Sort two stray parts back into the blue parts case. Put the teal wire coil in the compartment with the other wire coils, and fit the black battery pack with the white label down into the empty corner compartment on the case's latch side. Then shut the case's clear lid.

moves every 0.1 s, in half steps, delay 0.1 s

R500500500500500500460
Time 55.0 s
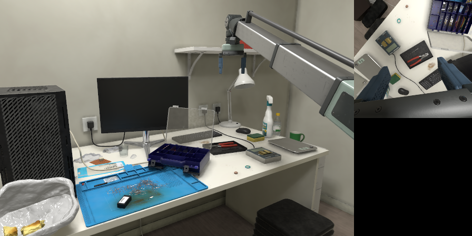C513 R564512536500600500400500505094e569464514

R501510498500502500460
R503522492500506500460
R506542485500510500460
R507560478500516500463
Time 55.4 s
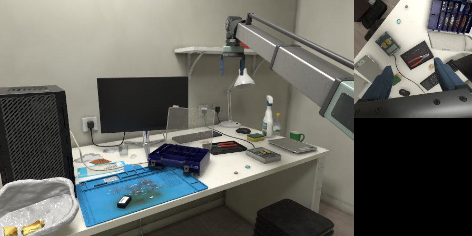C513 R564515535500600500400500507076e569466513

R511578473500520500500
R512592467500524500500
R513602463500526500500
R513606463500528500500
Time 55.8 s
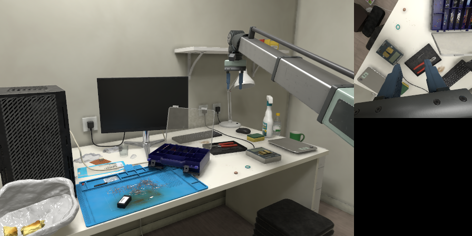C513 R566533529500600500403500523044e571481508

R513606463500528500500
R513606463500528500500
R511606462500526500500
R513604463500526500500
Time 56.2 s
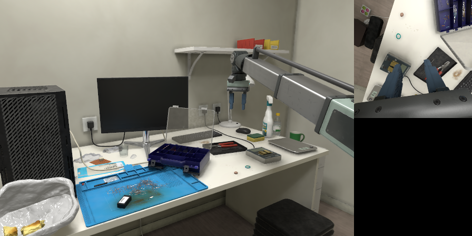C513 R569555521500600500409500542044e574502499

R513604463500526500500
R513604463500526500500
R512606465500522500500
R512606465500516500500
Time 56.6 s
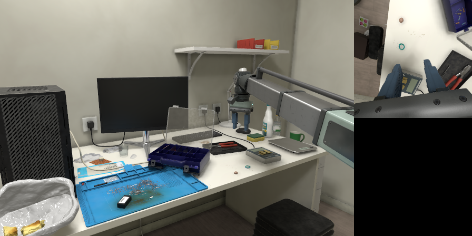C513 R572578514500600500419500558044e576522491

R514604466500510500500
R514604466500506500500
R510592471
R508578477
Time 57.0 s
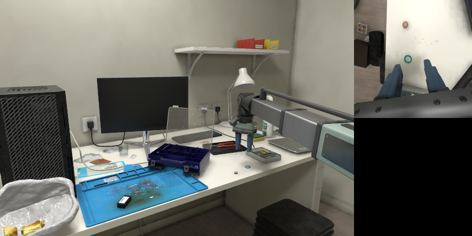C513 R575600506500600500423500564044e579542483

R507560483
R505542486
R503524492
hold
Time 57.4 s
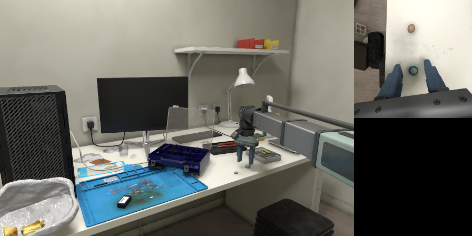C513 R576612503500600500423500564044e580554479

hold
hold
R502502501
R505506503
R506508506
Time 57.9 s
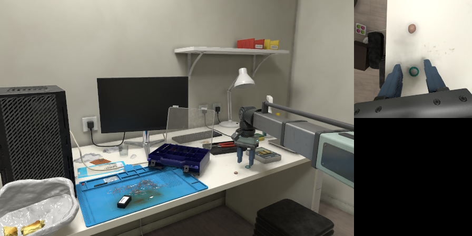C513 R576612503500600500423500564044e581555478

R506508506
R506508506
R507508507
R507508507
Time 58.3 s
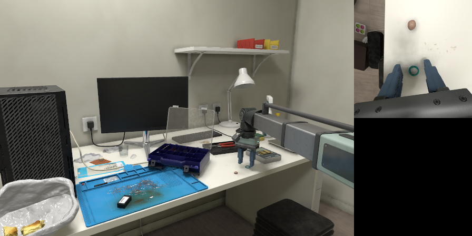C513 R577614504500600500423500564044e582556480

R506508506
R506508506
R506508506
R504508505
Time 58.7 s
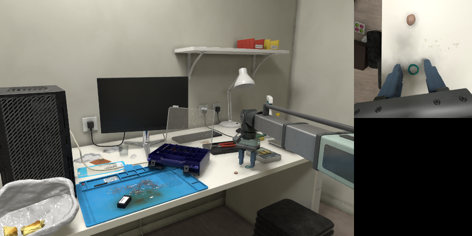C513 R579616505500600500423500564044e583558481

R504510505
R505510503
R505510503
R505508503
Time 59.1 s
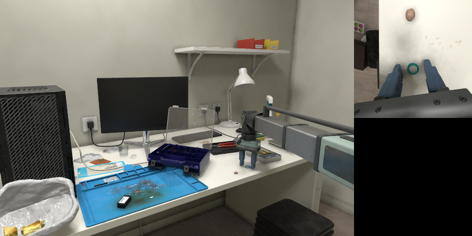C513 R580618506500600500423500564044e584560482

R504510505
R504510505
R500500500
hold
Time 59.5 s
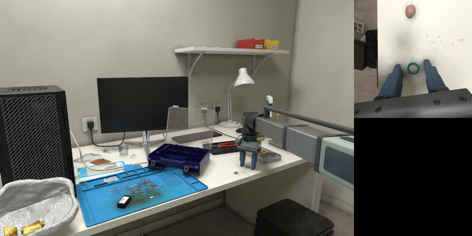C513 R580619507500600500423500564044e584561483

hold
hold
hold
hold
R500500500500500500477
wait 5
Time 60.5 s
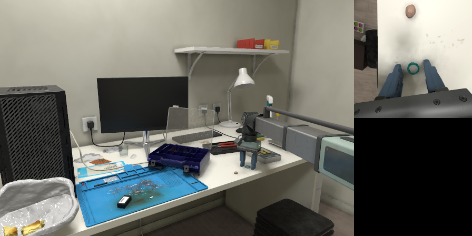C513 R580619507500600500423500564038e584561482

hold
hold
R499498502
R499484502500502500496
R500464500
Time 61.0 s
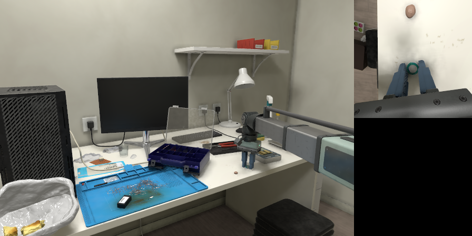C513 R580619507500600500423500564024e584560482

R501444498500500500500
R500438500
R500456500
hold
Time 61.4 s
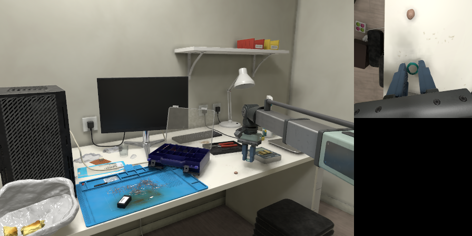C513 R580609507500600500423500564024e584552482

hold
hold
hold
hold
R493488500
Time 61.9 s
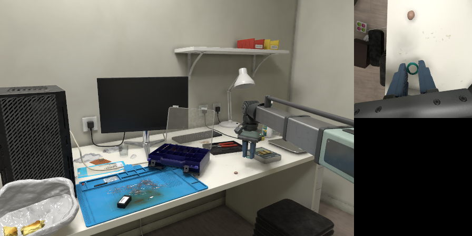C513 R580606507500600500423500564024e584550482

R487474501500498500500
R477460502500496500500
R464450503
R441456506499496502500
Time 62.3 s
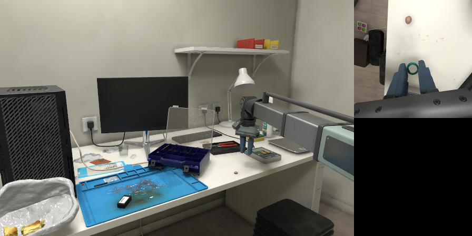C513 R577600507500600500422500563024e582545483

R418468507501494503500
R405484508501492503500
R398492508499492502500
R395498509499494502500
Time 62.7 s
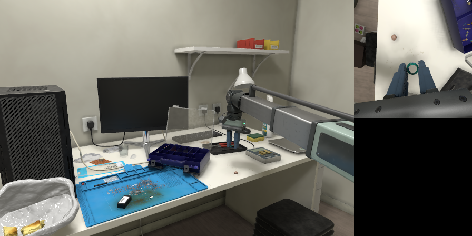C513 R559594509499600500419499559024e569539484

R394498510500494500500
R397498510502494501500
R395498509501494503500
R397498510501494503500
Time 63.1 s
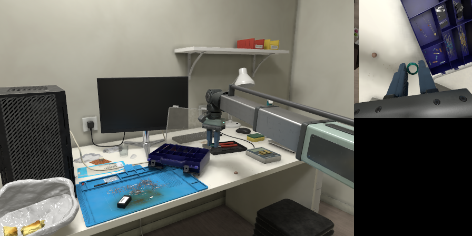C513 R537594511499600500417499556024e549538487

R397498510499494502500
R395498509499494502500
R395498509499494502500
R395498509501494503500
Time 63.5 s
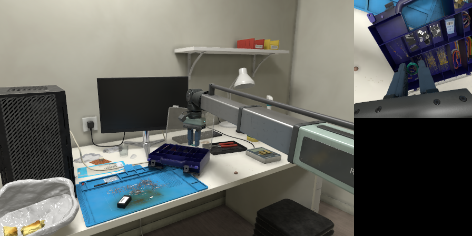C513 R515593513498600499414498552024e529538490

R395498509501494503500
R401498508499494502500
R405500508499494502500
R418506507502494501500
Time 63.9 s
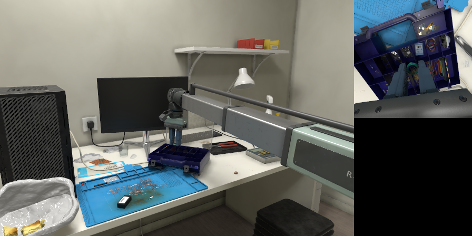C513 R493593515497600499412498548024e510537493

R439514505502496501500
R461520505
R479520503
R490512500
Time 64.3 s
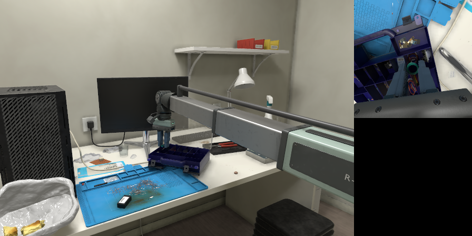C513 R481596516496600499411497546024e497540495

hold
hold
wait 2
R505510503
R508520506498500499500
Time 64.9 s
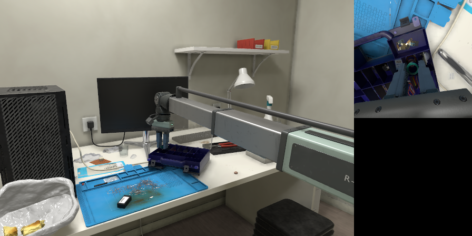C513 R481597516496600499411497546024e496541495

R508522506
R503516502
R500508500
R500502500500500500510
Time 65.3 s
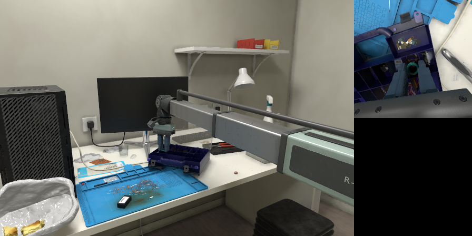C513 R482601517496600499411498546024e497545496

R500500500500500500508
hold
hold
hold
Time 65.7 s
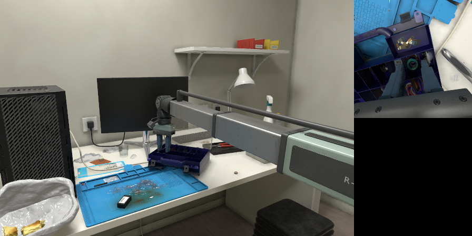C513 R482601517497600499411498546032e497545496

hold
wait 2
R497486493500500500520
R495472487500498500500
R491458474500496500500
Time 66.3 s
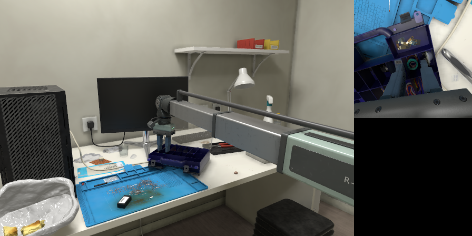C513 R482600516496600499411498546032e497544496

R488456461500494500500
R480466433501494498500
R472484413501492498500
R466498400500492500500
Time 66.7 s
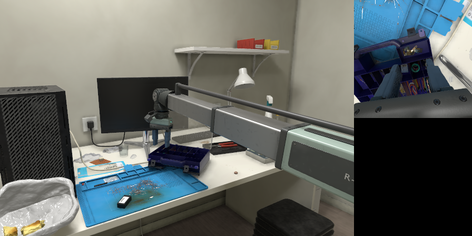C513 R479592508497600499410498543052e494537488

R467502398500492500500
R465504394501492498500
R466504397501492498500
R466504397498492499500
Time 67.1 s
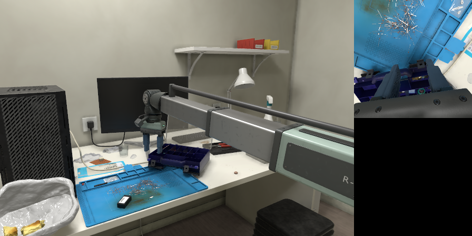C513 R472592486498600500407498537052e488537467

R466504397498492499500
R467504398500492500500
R466504397501492498500
R464502396501492498500
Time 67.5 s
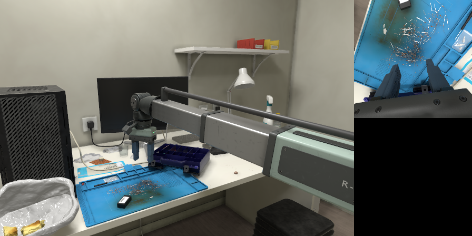C513 R465593464499600499405499531052e482538446

R464504396500490500500
R466504397500492500500
R466510400498492499500
R469526407498494499500
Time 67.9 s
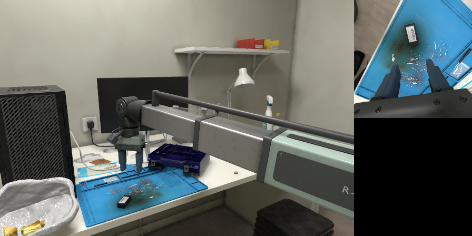C513 R457594442499600500403499525052e476538426

R474546420500496500500
R480556441
R486556457
R492546473
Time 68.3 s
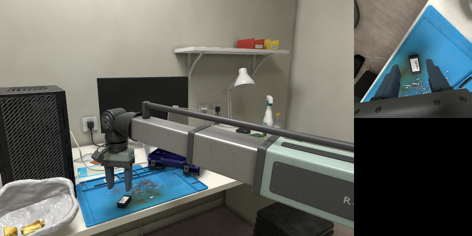C513 R451602425500600500402500522052e472546410

R494528484
R496514492
hold
hold
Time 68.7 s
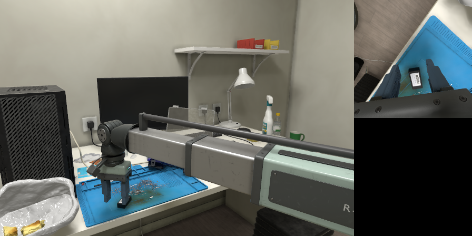C513 R450609421500600500402500522052e470552407

hold
R503508509500500500492
R507518519
R506524523500502500500
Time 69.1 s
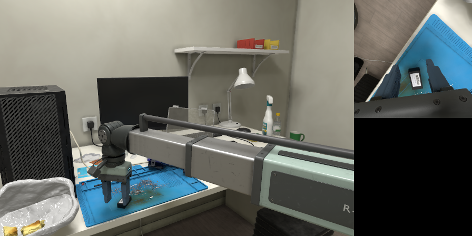C513 R450610422500600500402500522052e471552407

R505524521
R504524512
R503522507
R502514501
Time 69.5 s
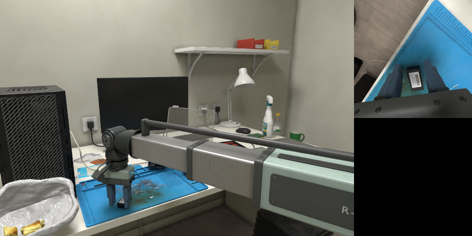C513 R451615425500600500403500523044e472557411

hold
hold
R500498500500500500477
hold
R500500500
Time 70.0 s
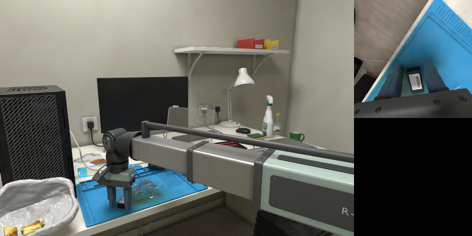C513 R452616426500600500403500523044e472558411

hold
hold
hold
hold
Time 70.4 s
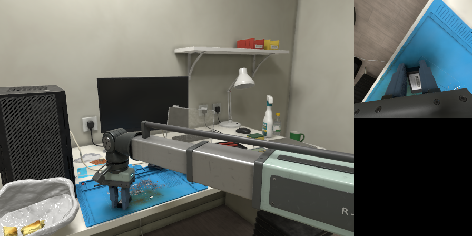C513 R452616426500600500403500523027e472558411

hold
R500492500500500500493
R500476500500500500504
R500458500
R500442500
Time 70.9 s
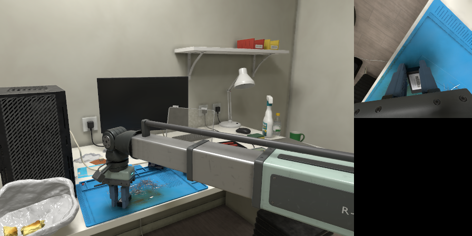C513 R451614426500600500403500523027e472556411

R500440500
R500452500
R500472500
R500488500
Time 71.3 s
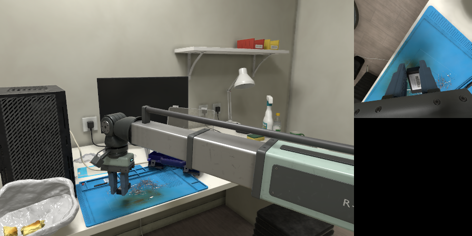C513 R451603426500600500403500523027e472547411

R500498500
hold
hold
R504488505501508503500
R509478511501516506500
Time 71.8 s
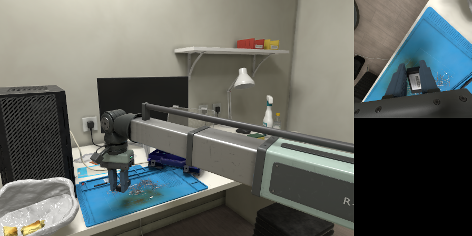C513 R451601426500600500403500523027e472545411

R522476525500524510500
R535482541500532514500
R548486557498542518500
R559486569497550522500
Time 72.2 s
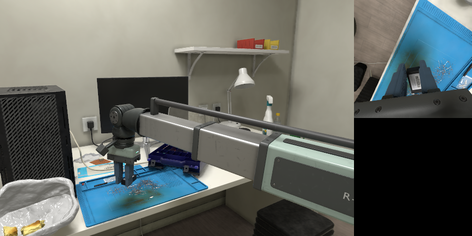C513 R456597431493600501408493539027e479542415

R564486573497552522500
R568486575496552524500
R570486579495554525500
R568486578493554524500
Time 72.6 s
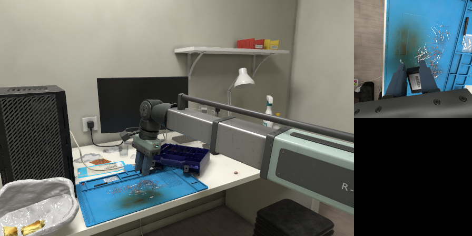C513 R469594446477597503431482570027e499540426

R567486576492552523500
R567486576489550524500
R570484579487550527500
R567484576484550528500
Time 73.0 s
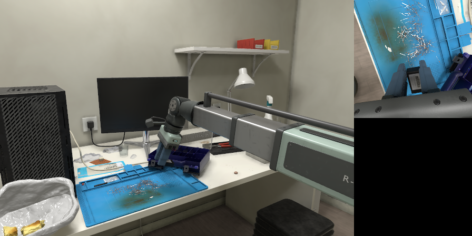C513 R484591462462592509466478591027e520540437

R568486575482548527500
R567486576481548528500
R564484573482546527500
R564486573482544527500
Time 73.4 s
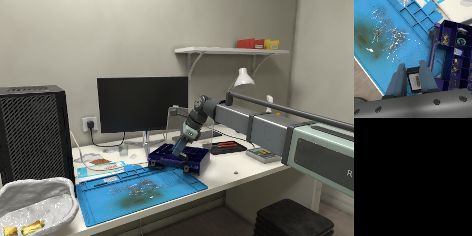C513 R498588478448584513504487599027e539541448

R555492561485536522500
R543500551489528517500
R529508532494516508500
R517516518498506503500
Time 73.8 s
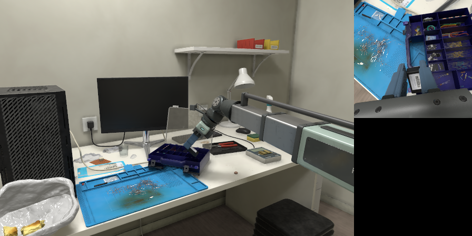C513 R510586491439577519532502595027e554544457

R506512506
hold
hold
R498518499501500498500
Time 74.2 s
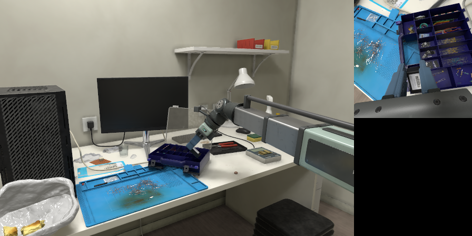C513 R512588494438576520535503594027e556546459

R498534499
R498542499
R498540499
R498534499
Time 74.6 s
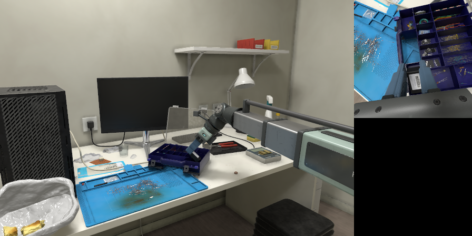C513 R511594493439576521535502594027e556551458

R500524500
R500510500
R500504500500500500510
R500500500500500500509
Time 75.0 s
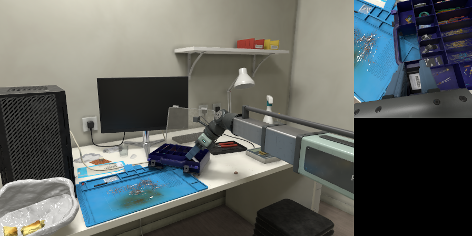C513 R511599493439576521535502594027e555555458

R500500500
hold
hold
hold
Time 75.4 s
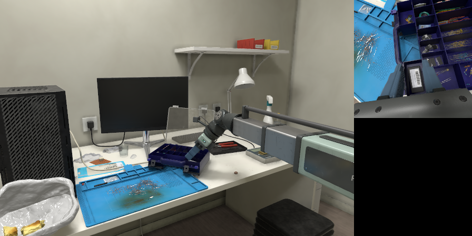C513 R511599493439576521535502594037e555555458

hold
hold
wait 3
R504490505499500497489
R507476512497500493500
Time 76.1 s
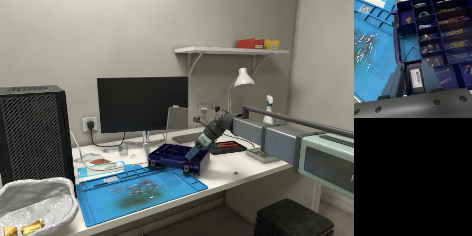C513 R511599493439576521535502594036e555555458

R509460518495500489500
R510448524495500487500
R515434534492500483500
R519424544492500480500
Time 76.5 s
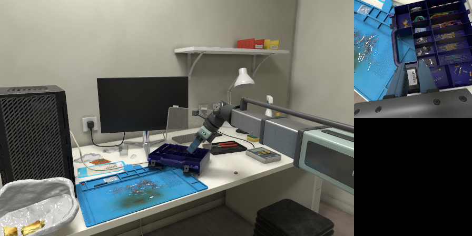C513 R513592497444581518535503594025e554547463

R524422555491498477500
R527430560491498477500
R531434569490500476500
R533438576490500476500
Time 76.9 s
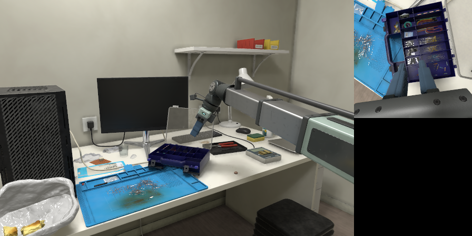C513 R518576507458590513534503594025e551528477

R533442576491498477500
R535442577490498476500
R535440577490498476500
R533442576491500477500
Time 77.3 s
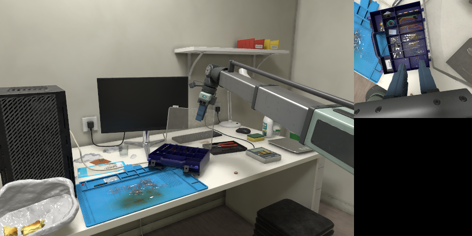C513 R525563523474596505534504594025e548513497

R533444573491500477500
R531446572491500477500
R526458561492498483500
R523474552495498487500
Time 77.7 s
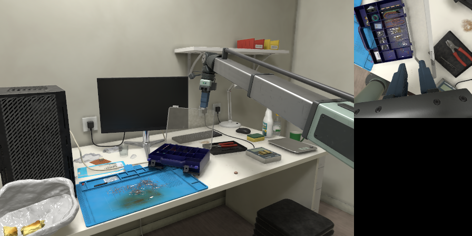C513 R532551539490599498535505594025e545500517

R515498532498500492500
R507512519
R503514507
hold
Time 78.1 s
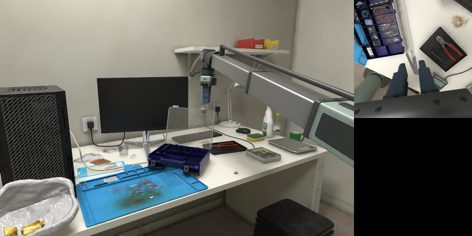C513 R535549547496600496535505594025e545498526

R500500500
hold
R500502500
R500512500
R502524501499500502500
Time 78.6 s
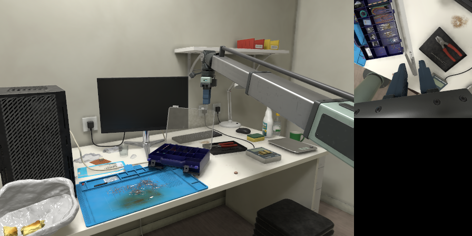C513 R536550547496600496535505594025e545498526

R502532501
R500534500
R494528494
R493518486504500498500
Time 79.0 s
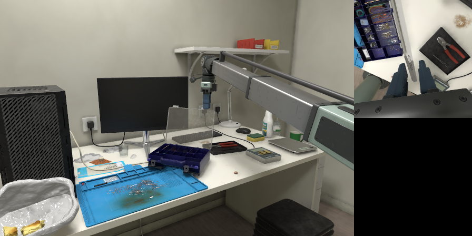C513 R536557547496600496535506594025e546504526

R493504478507500497500
R491498474509500497500
R490494469512500496500
R487494462513500495500
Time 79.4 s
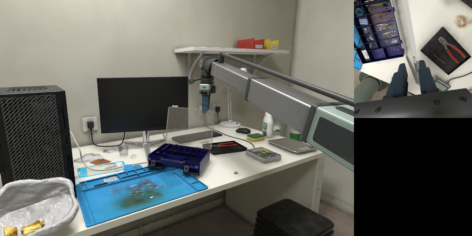C513 R534558543498600501535500594025e543505520

R486496457513502495500
R483498454516502494500
R481500449519500493500
R479502445519500493500
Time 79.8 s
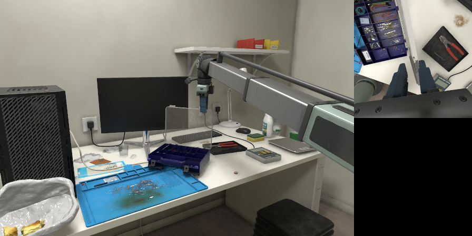C513 R531557533502599512535488593025e539505506

R479508442519500493500
R475512440520500492500
R474520434523500491500
R476524436523500491500
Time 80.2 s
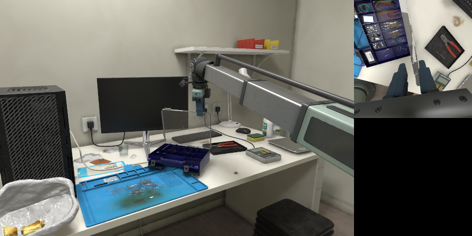C513 R526559521508596527534472590025e533508486

R475532433524502492500
R477536438524502492500
R478542444523500491500
R478546447524500490500
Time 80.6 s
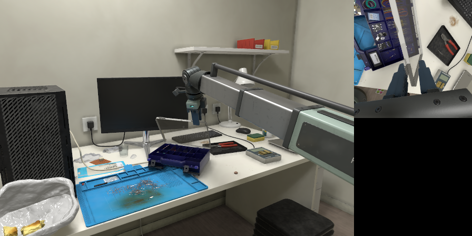C513 R521566507514589543533455583025e526518464

R480548451523500491500
R483552454523500491500
R484554460523500491500
R485552466522500493500
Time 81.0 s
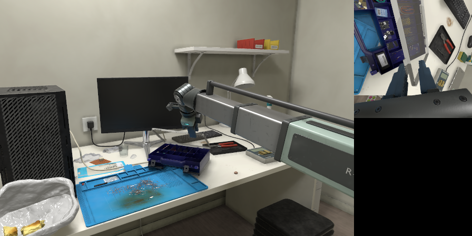C513 R517576497520579558529439574025e520532446

R487550469519500493500
R490546476516500494500
R492544480513502495500
R494540484512502496500
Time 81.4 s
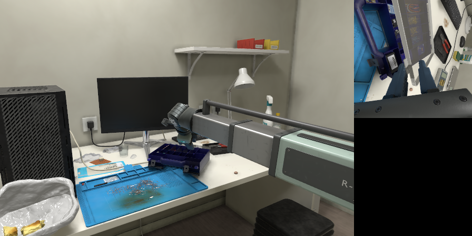C513 R514586491523570568526428565025e516546434

R495538489
R497534491504500498500
R497528493
R497524493
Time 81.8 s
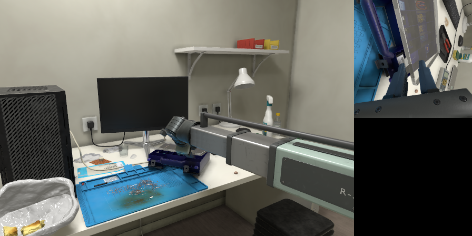C513 R513594489525566571525425561025e515555429

R498522496
R498518496
R498516499
R498512499
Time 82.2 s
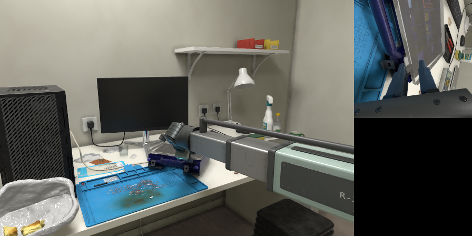C513 R513599488525566571524425561025e514560428

R500512500
R501510498
R501508498
R500506500
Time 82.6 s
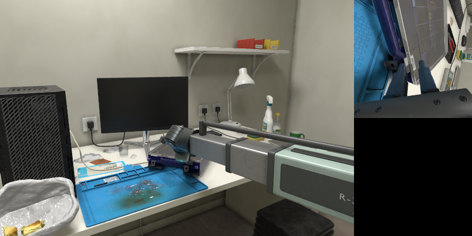C513 R513601488525566571525425561025e514562428

R498504499
R497502493
R495500489
R495498487
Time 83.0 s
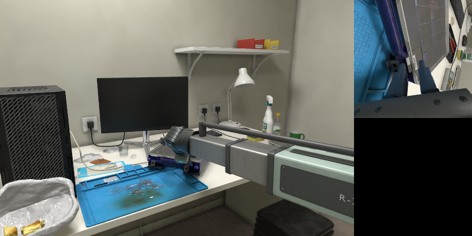C513 R512602487525566571525425561025e514563427

R495490482
R492480476500500500523
R491460474
R490440476
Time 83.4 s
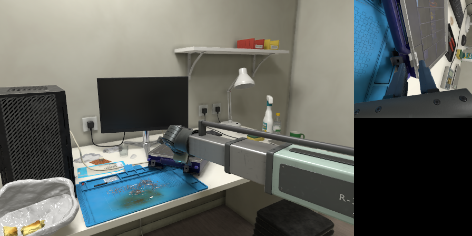C513 R511599483525566571525425561025e513561424

R495430479
R494434484
R496446488
R497464493
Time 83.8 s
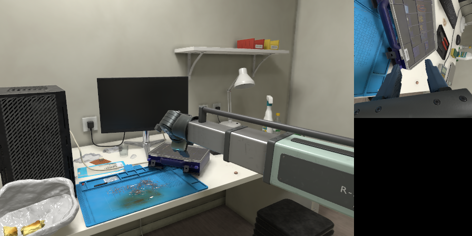C513 R509585479525566571525425561048e512549420

R499482497
hold
hold
R500500500
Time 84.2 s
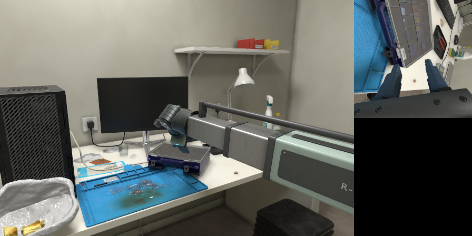C513 R509581478525566571525425561048e511545419

hold
hold
hold
hold
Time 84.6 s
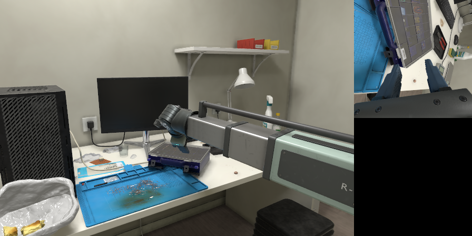C513 R509581478525566571525425561048e511545419

hold
hold
hold
hold
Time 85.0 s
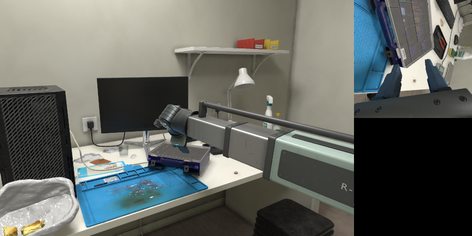C513 R509581478525566571525425561048e511545419

done
